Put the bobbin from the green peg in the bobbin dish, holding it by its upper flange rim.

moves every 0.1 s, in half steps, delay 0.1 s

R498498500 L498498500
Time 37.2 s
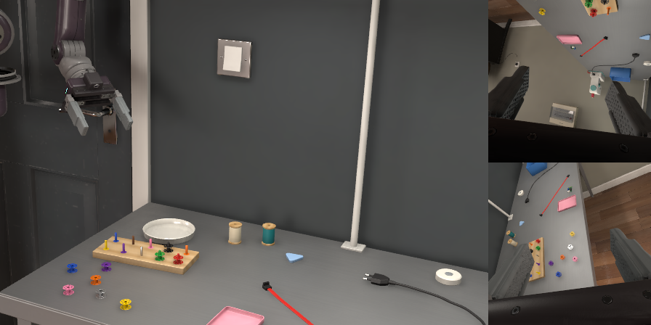C518 R375584541587547482466528410094e298500578 L428605619550557435578502562094e396502656

L500502498493490509500
L502506496480476526500
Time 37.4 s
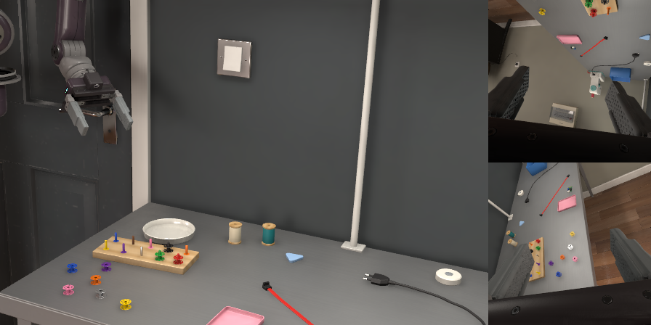C518 R375584541587547482466528410094e297500578 L428605619551557436576505565094e397503656

L503510494470462541500
L507514493462452550500
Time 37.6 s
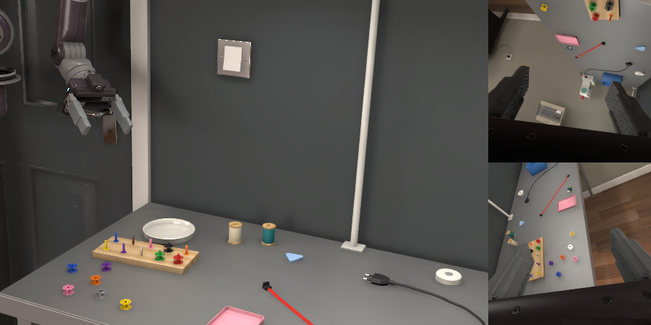C518 R375584541587547482466528410094e297500578 L429606619551558436564524573094e399504656

L507516493457446554500
L507516493455442558500
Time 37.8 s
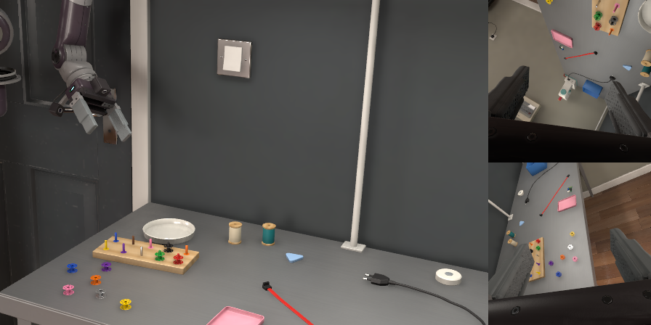C518 R375584541587547482466528410094e297500578 L430608618552558437541547578094e403506656

L507516493453440559500
L507518491451440559500
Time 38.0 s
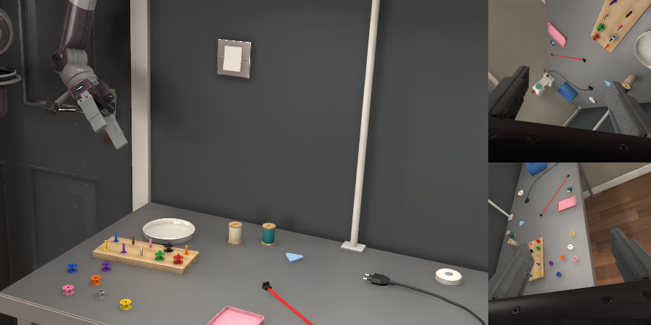C518 R375584541586547482466528410094e297500578 L431610617553559439511567574094e407507655

L509518491449440559500
L509516493451440559500
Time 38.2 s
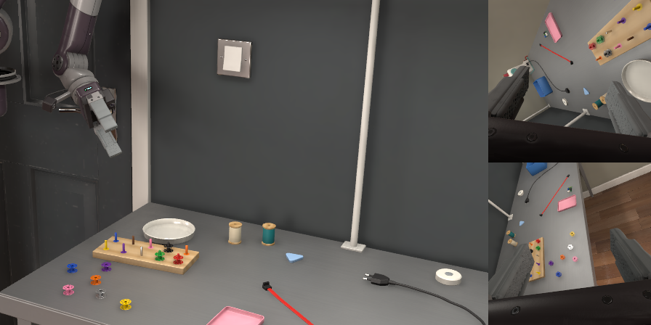C518 R375584541587547482466528410094e297500578 L432613616553559440479578558094e411510654

L507516493451438557500
L507516491449438557500
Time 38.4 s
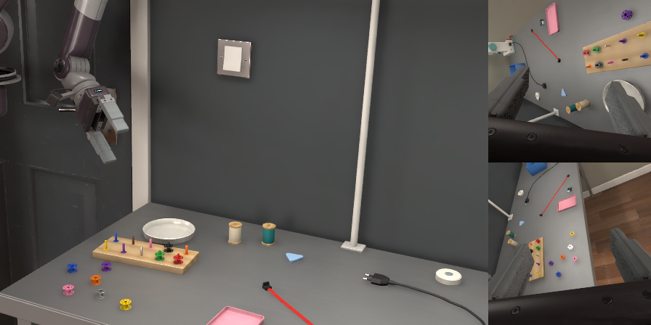C518 R375584541586547482466528410094e297500578 L433615615554560441450579535094e414512652

L507516491449438555500
L507516493452442551500
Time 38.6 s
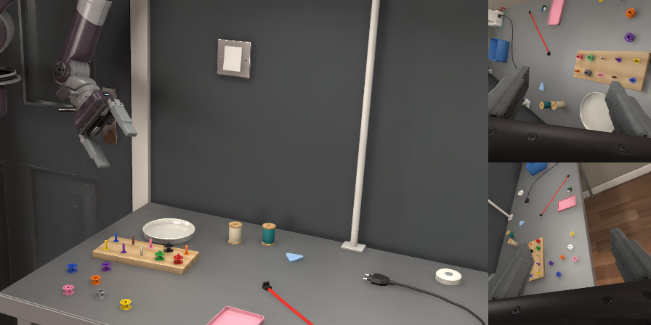C518 R375584541586547482466528410094e297500578 L434617614555560442429570506094e417514651

L505514493458450544500
L506510495467458535500
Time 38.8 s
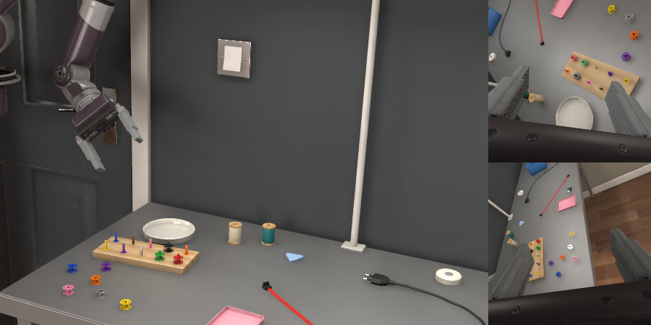C518 R375584541586547482466528410094e297500578 L435619613556561443419556480094e419516649

L502506498478474522500
L498502500491490509500
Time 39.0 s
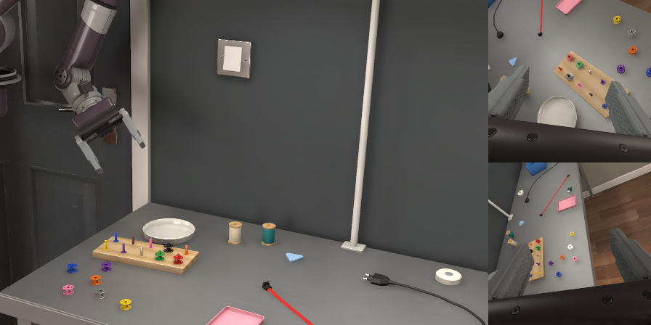C518 R375584541586547482466528410094e297500578 L436619613556561444418546466094e420518648

L498498500
hold
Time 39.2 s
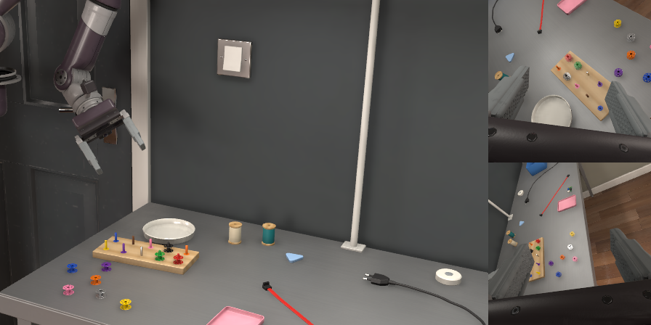C518 R375584541586547482466528410094e297500578 L436620613556561444418545465094e421518648

hold
hold
hold
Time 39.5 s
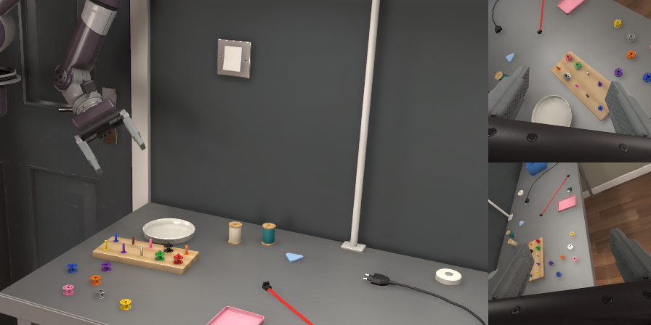C518 R375584541586547482466528410094e297500578 L436619613556561444418545465094e421517648

L496496500
hold
hold
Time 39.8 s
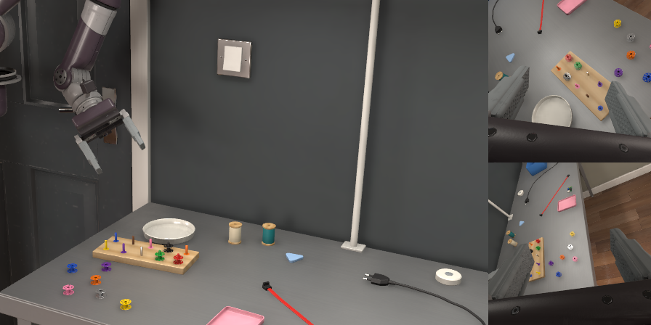C518 R375584541586547482466528410094e297500578 L436619613557561444418545465094e420517648

L498502500498498500500
L507518493495496507500
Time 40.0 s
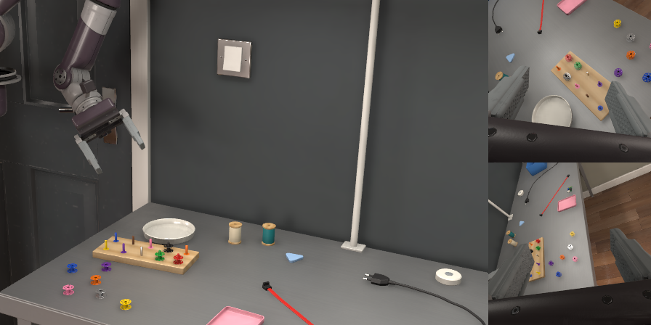C518 R375584541587547482466528410094e297500578 L436620613557561444418545465094e421518648

L519540484489492511476
L528560475485488515500
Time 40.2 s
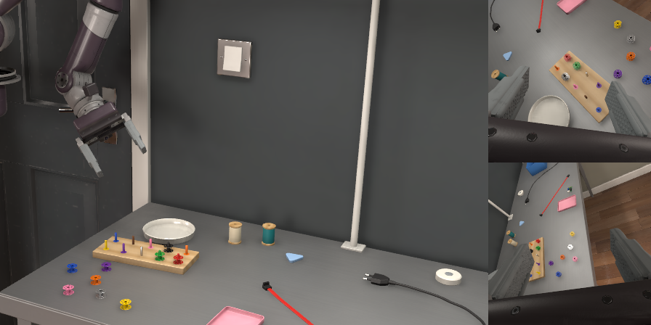C518 R375584541587547482466528410094e297500578 L438624611556561443417540461076e423522646

L533574469484488518470
L537584464484488520500
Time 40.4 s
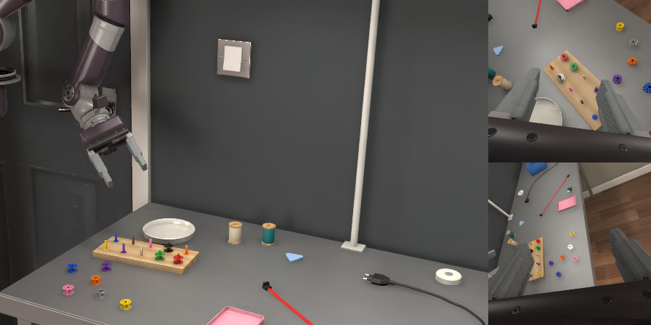C518 R375584541586547482466528410094e297500578 L442632608554561442416531455046e428530642

L537586466484486520488
L533578471484486518500
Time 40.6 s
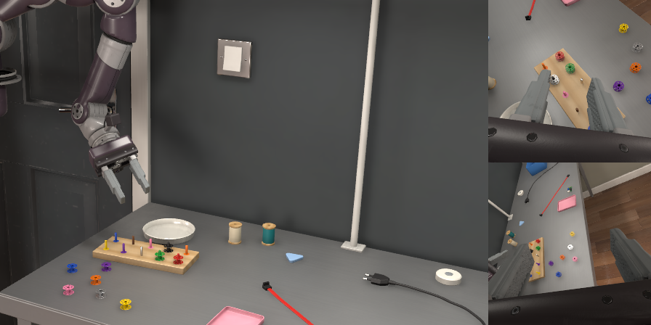C518 R375584541586547482466528410094e297500578 L447642604553561441417522449034e431539638

L526562476485488515500
L518544482487490515500
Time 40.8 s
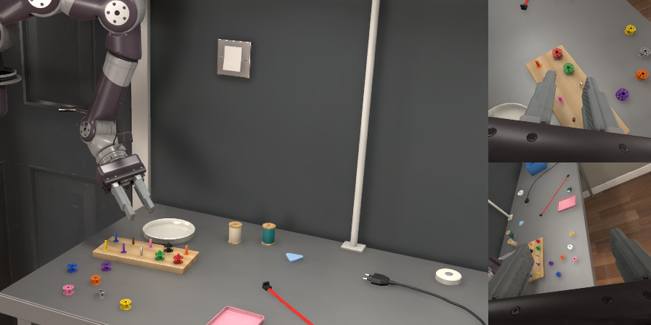C518 R375584541586547482466528410094e297500578 L450649601552561439418514444034e433546635

L511528489491492513500
L506512495495494507500
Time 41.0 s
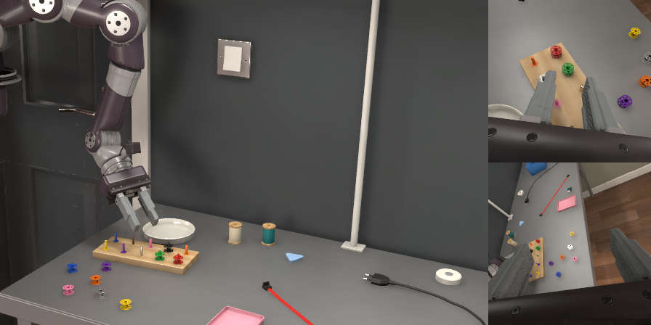C518 R375584541586547482466528410094e297500578 L451653600550561439419507441034e433549634

L500502500
hold
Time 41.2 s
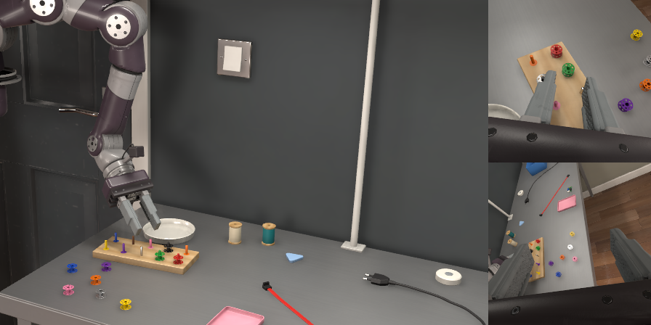C518 R375584541586547482466528410094e297500578 L452654600551561439420506440034e433550634

hold
L507500489
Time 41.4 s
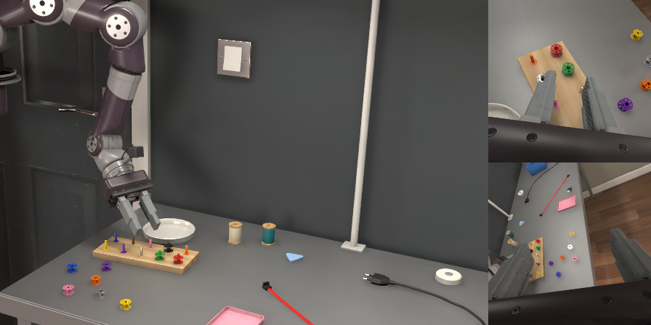C518 R375584541586547482466528410094e297500578 L452654600551561439420506440034e433550634

L516502478
L523506470
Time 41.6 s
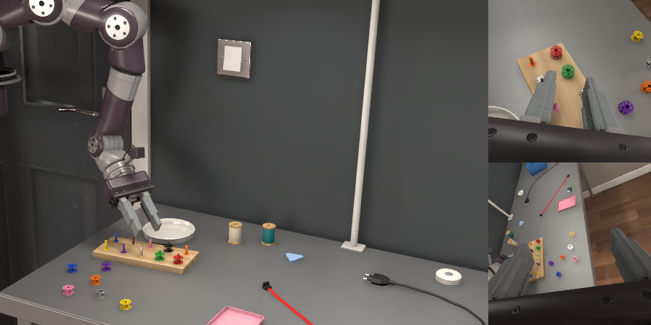C518 R375584541586547482466528410094e297500578 L454654597551561439420506440034e433550631

L525508466
L525514466
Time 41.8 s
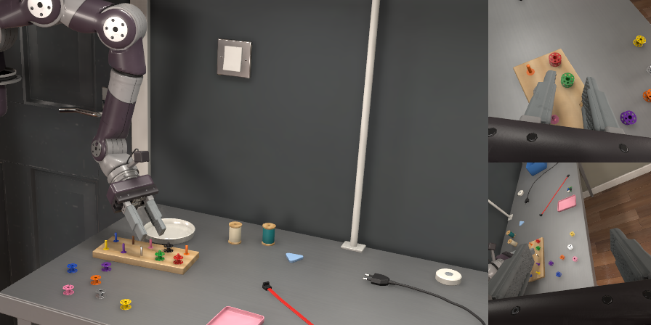C518 R375584541586547482466528410094e297500578 L457655593551561439420506440034e433551628

R496498500 L522520472
L512522483
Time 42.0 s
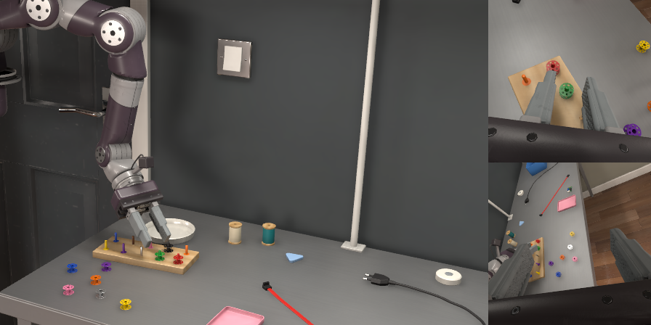C518 R375584541586547482466528410094e297500578 L460658590551561439420506440034e433553625

L505522493502502498500
L500516500
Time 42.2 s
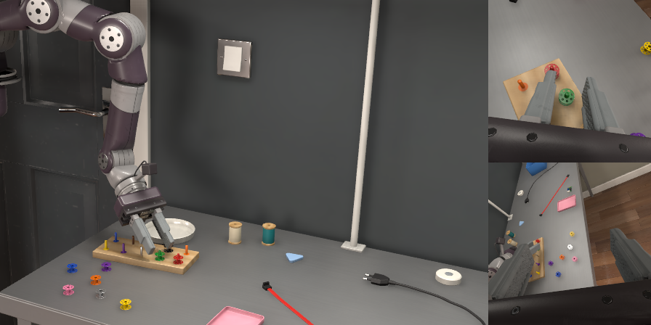C518 R375584541586547482466528410094e297500578 L461661589550561439420507441034e433556624

L498508500500500500500
L496504500
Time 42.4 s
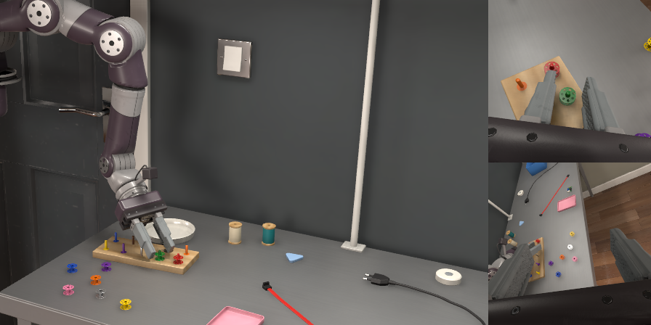C518 R375584541586547482466528410094e297500578 L461662589550561439420507441034e433557624

hold
hold
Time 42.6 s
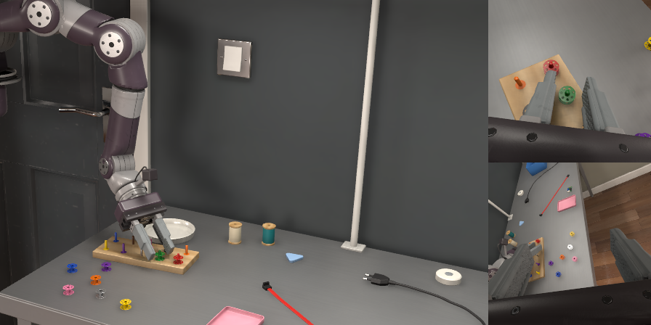C518 R375584541586547482466528410094e297500578 L460662589550561439420507441034e433558624

L498496502500500500481
hold
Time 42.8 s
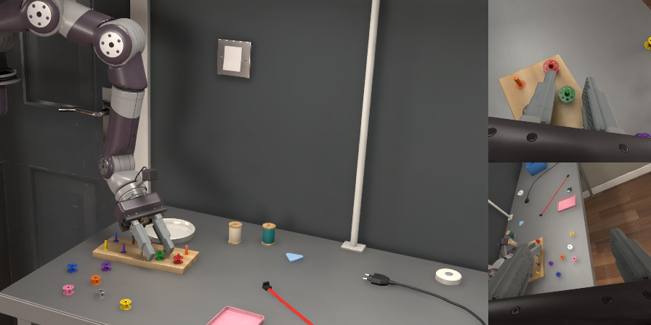C518 R375584541586547482466528410094e297500578 L460662589550561439420507441025e433558624

hold
hold
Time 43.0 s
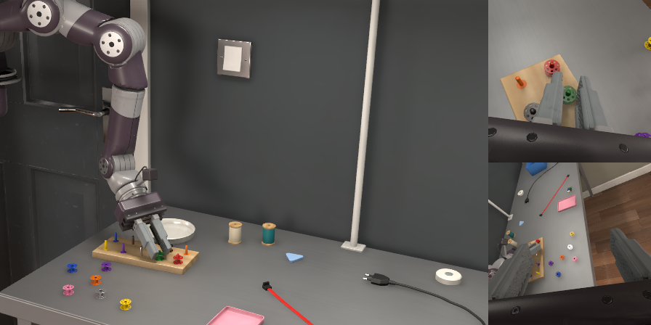C518 R375584541586547482466528410094e297500578 L461662589550561439420507441020e433558624

hold
L498498500500500498493
L498498500500500498504
L498498500500500500500
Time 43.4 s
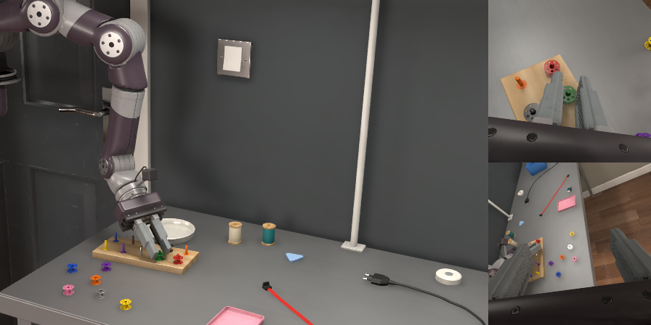C518 R375584541586547482466528410094e297500578 L461662589551561439420507441020e433558624

hold
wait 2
L498490502
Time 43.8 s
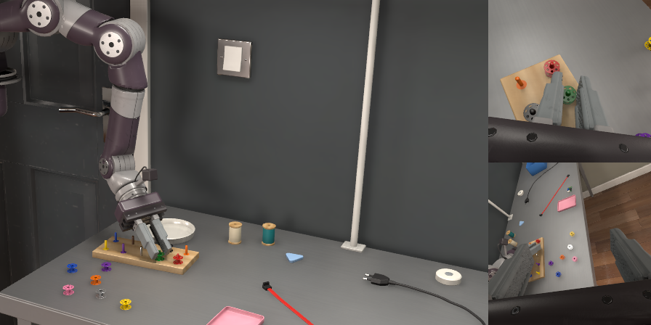C518 R375584541586547482466528410094e297500578 L461662589550561439420507441020e433558624

L498482502
L498476500
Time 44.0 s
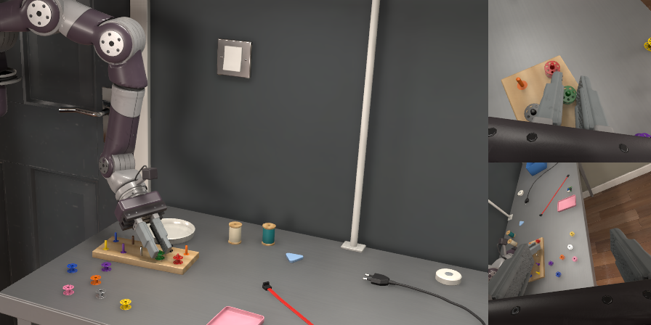C518 R375584541586547482466528410094e297500578 L461661589550561439420507441020e433556624

L496472500
L498468500
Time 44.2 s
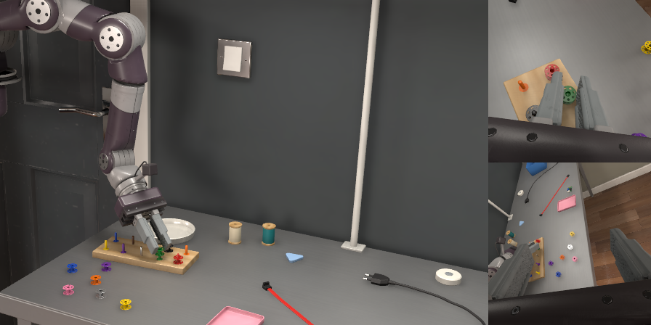C518 R375584541586547482466528410094e297500578 L461658589551561439420507441020e433553624

L498466504
L497470516500492500500
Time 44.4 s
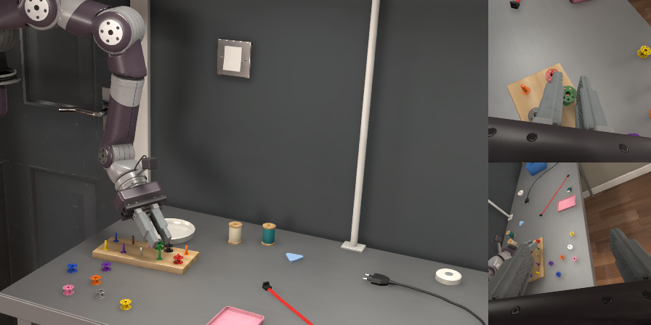C518 R375584541586547482466528410094e297500578 L461655589550561439420507441020e433550624

L499476534500486500500
L499488558498482500500
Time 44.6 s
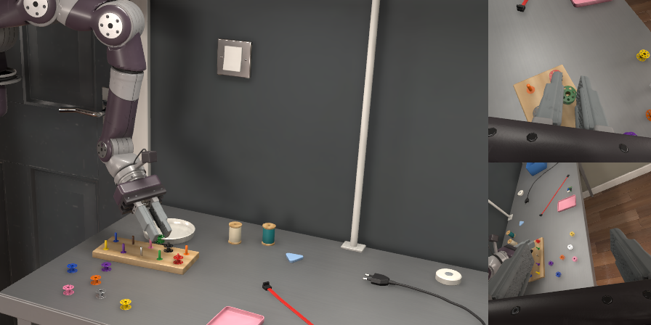C518 R375584541587547482466528410094e297500578 L461652593554561442423507437020e433547626

L499498580498478500500
L501502594500476498500
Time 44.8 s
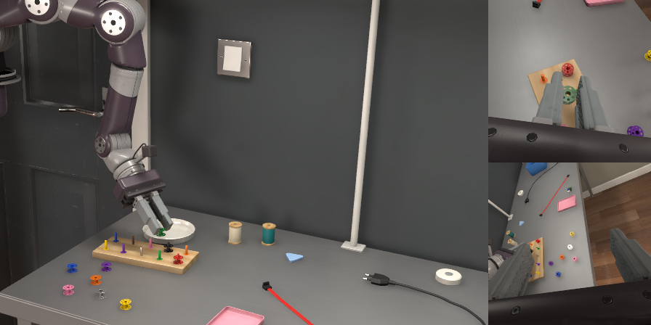C518 R375584541587547482466528410094e297500578 L461652601558561446428506431020e433548632

L501504600500474500500
L499510599500474500500
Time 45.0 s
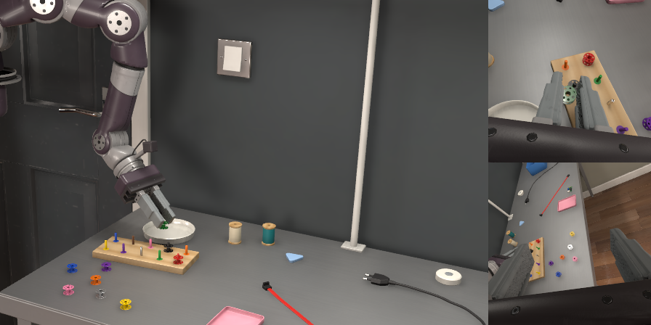C518 R375584541587547482466528410094e297500578 L461652612563561451435506424020e433549640

L498516591502476500500
L498528566502478500500
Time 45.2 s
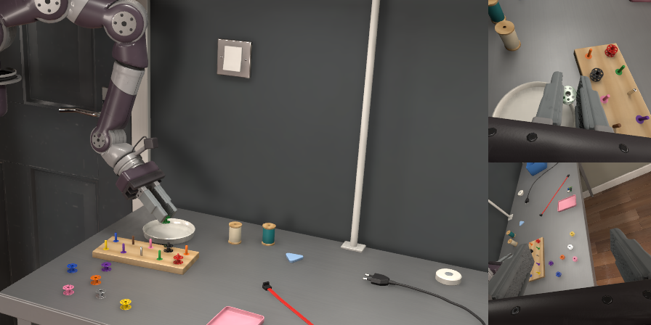C518 R375584541587547482466528410094e297500578 L461654622567561457442506419020e433551648

L498536542500480500500
L500530522500482500500
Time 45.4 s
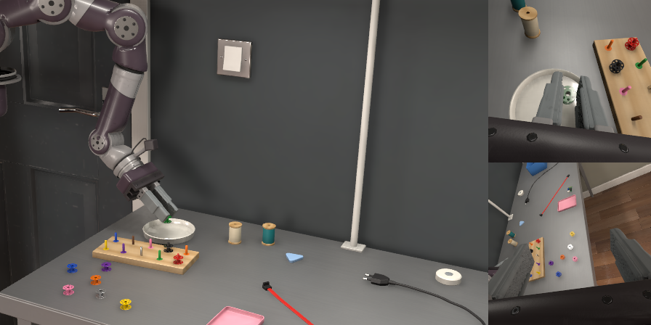C518 R375584541587547482466528410094e297500578 L460658627570560462448506415020e432555650

L499520510502486500500
L498510502502492500500
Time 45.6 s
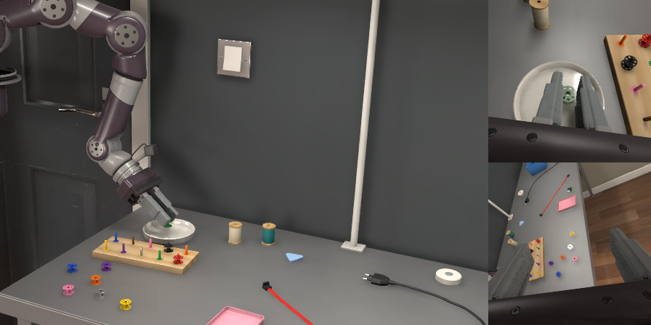C518 R375584541586547482466528410094e297500578 L461661628572561466453506412020e433558649

L498502500
hold
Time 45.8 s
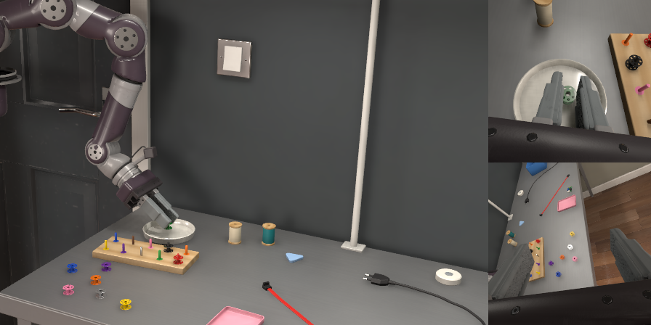C518 R375584541586547482466528410094e297500578 L461661628572561467454507411020e433558649

hold
L498500500
L498504500
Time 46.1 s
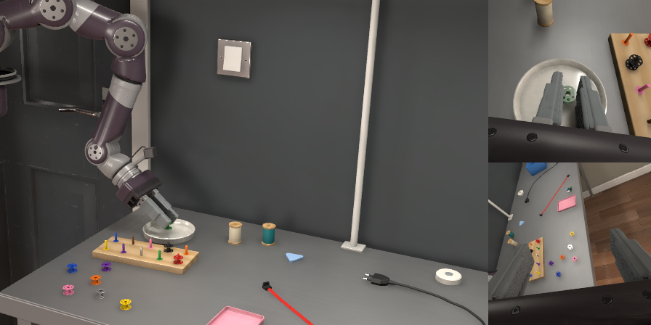C518 R375584541586547482466528410094e297500578 L461661628572561467454507411020e433558649

L498506500
L498508500
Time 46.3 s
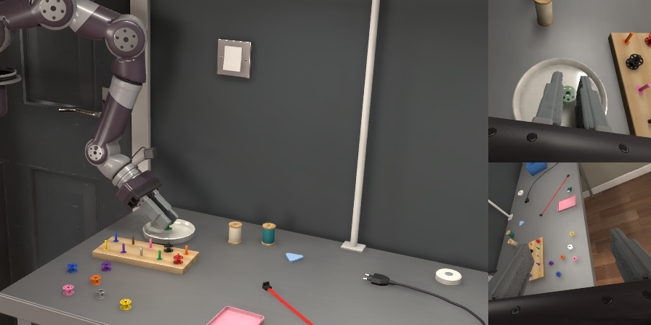C518 R375584541586547482466528410094e297500578 L461662628572561467454507411020e433559649

L500508500
L500506500
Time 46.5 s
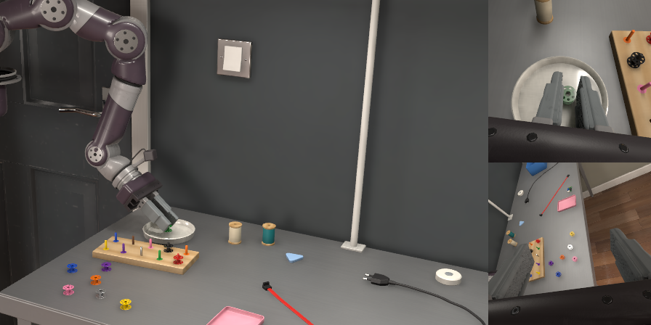C518 R375584541586547482466528410094e297500578 L461663628572561467454507411020e433561649

L498506500
L496504500
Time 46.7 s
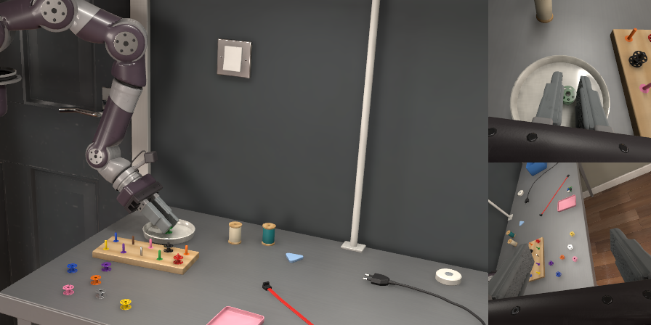C518 R375584541586547482466528410094e297500578 L461664628572561467454507411020e433561649

L498502500
L498502500
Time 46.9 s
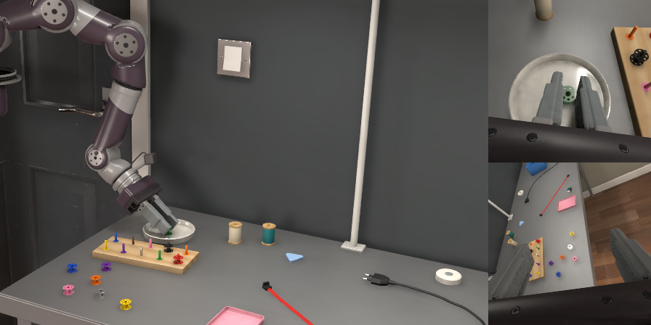C518 R375584541586547482466528410094e297500578 L461665628572561467454507411020e432562649

L498502500
L498502500
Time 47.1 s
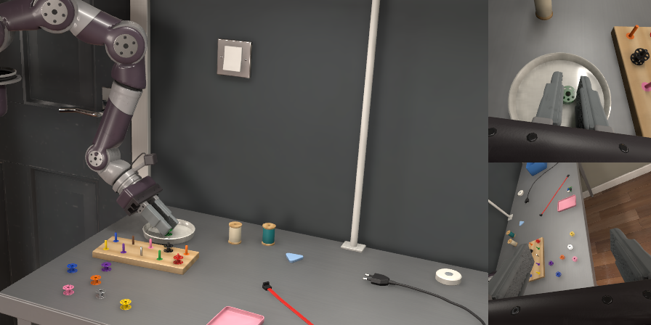C518 R375584541586547482466528410094e297500578 L461665628572561467454507411020e432562648

L498498500
hold
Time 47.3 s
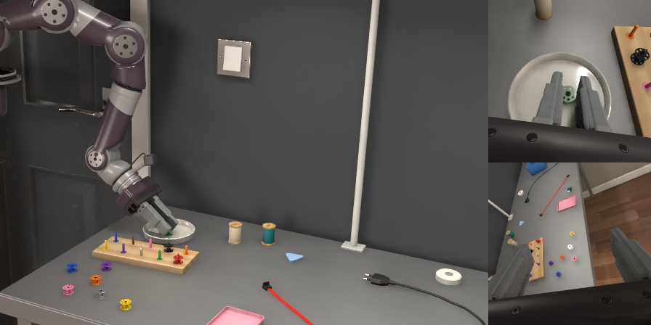C518 R375584541587547482466528410094e297500578 L461665628572561467454507411020e432562649

hold
hold
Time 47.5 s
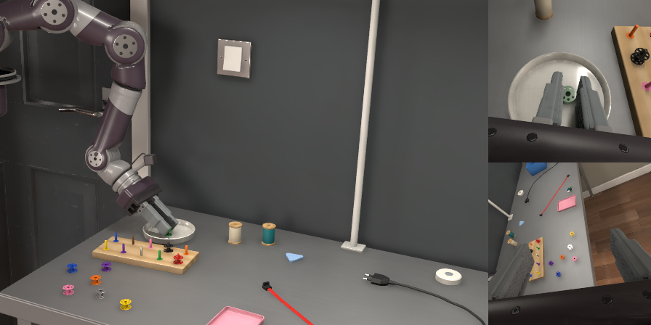C518 R375584541586547482466528410094e297500578 L461665628572561467454507411020e433562648

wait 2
L498498500500500500521
hold
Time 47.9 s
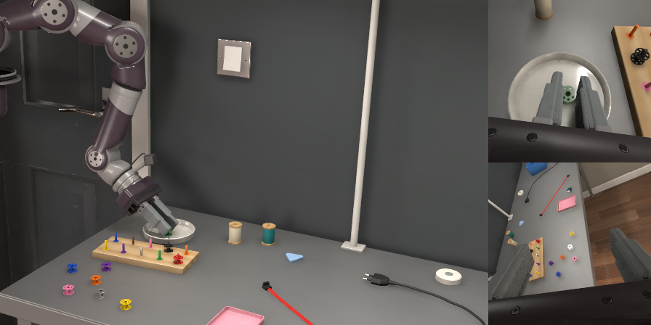C518 R375584541586547482466528410094e297500578 L461665628572561467454507411020e432562648

hold
hold
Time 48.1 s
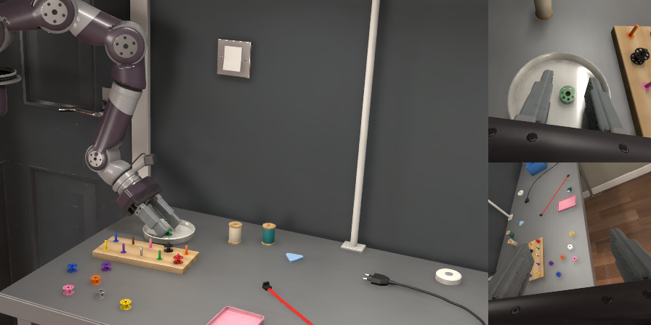C518 R375584541586547482466528410094e297500578 L461665628572561467454507411041e433562648

L498492500
L498480500
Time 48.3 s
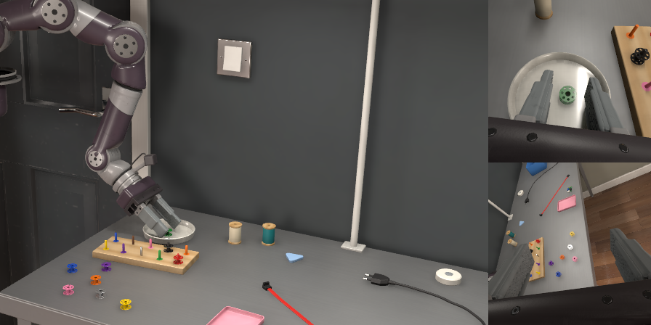C518 R375584541586547482466528410094e297500578 L461665628572561467454507411041e433562648

L496464502500500500515
L490448503
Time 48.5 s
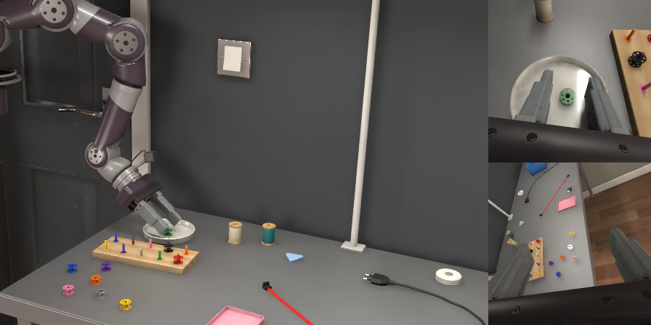C518 R375584541586547482466528410094e297500578 L460661628572561467454507411055e433558649

L480436502498500498519
L464432503
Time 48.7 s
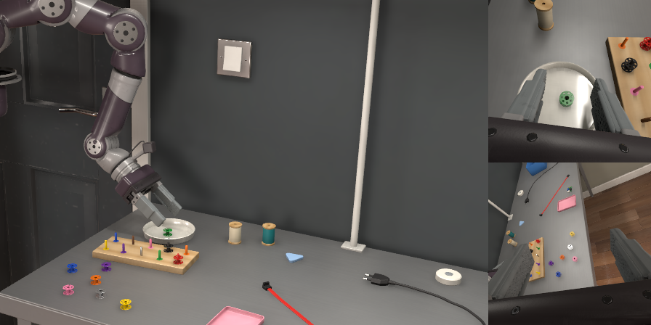C518 R375584541586547482466528410094e297500578 L459655628572561467454506411074e432552649

L458438504500500500520
L460452504
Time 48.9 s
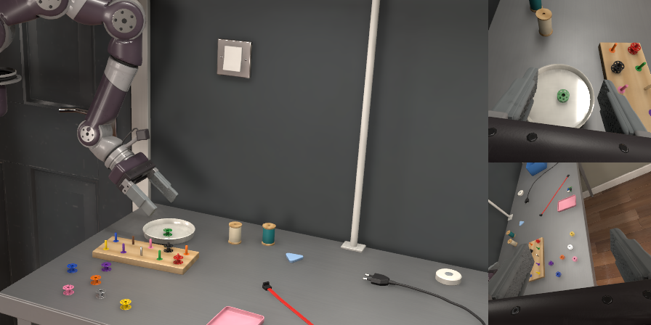C518 R375584541587547482466528410094e297500578 L454648629572561467454507411094e431546650

L472470503
L486486499
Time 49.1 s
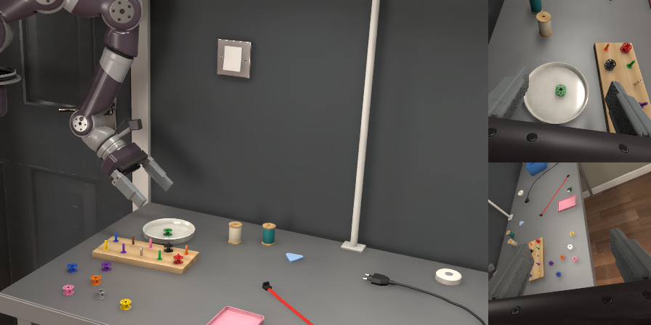C518 R375584541587547482466528410094e297500578 L451644629572561467454507411094e430543651

hold
hold
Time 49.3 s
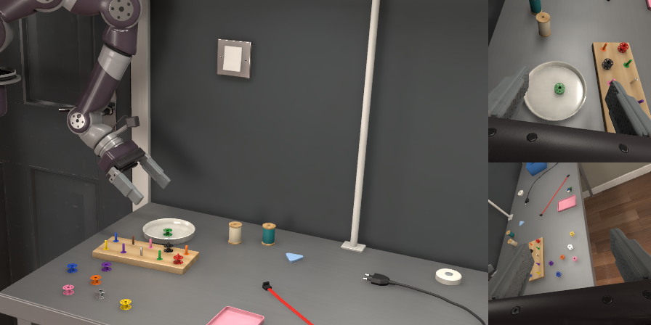C518 R375584541586547482466528410094e297500578 L451644629572561467454507411094e430543651

hold
hold
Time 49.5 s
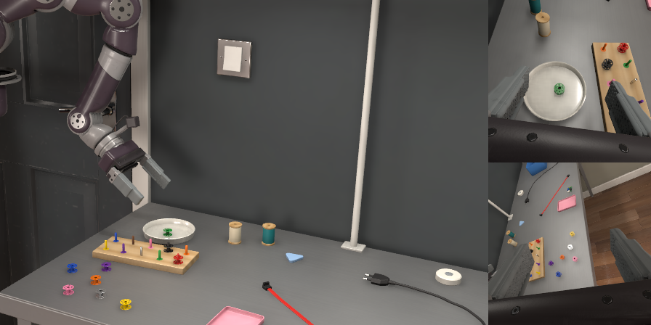C518 R375584541586547482466528410094e297500578 L451644629572561467454506411094e430543651

hold
hold
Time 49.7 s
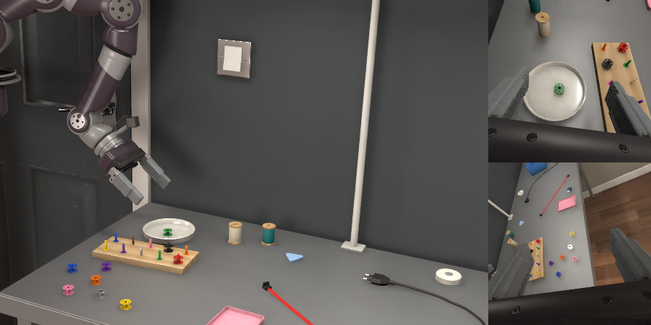C518 R375584541587547482466528410094e297500578 L451644629572561467454506411094e430543651

hold
hold
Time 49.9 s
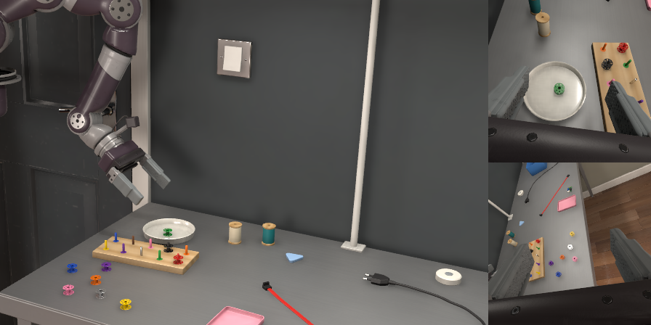C518 R375584541586547482466528410094e297500578 L451644629572561467454506411094e430543651

hold
hold
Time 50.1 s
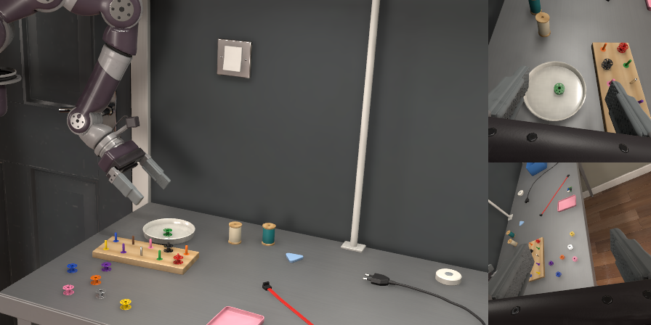C518 R375584541586547482466528410094e297500578 L451644629572561467454506411094e430543651

done
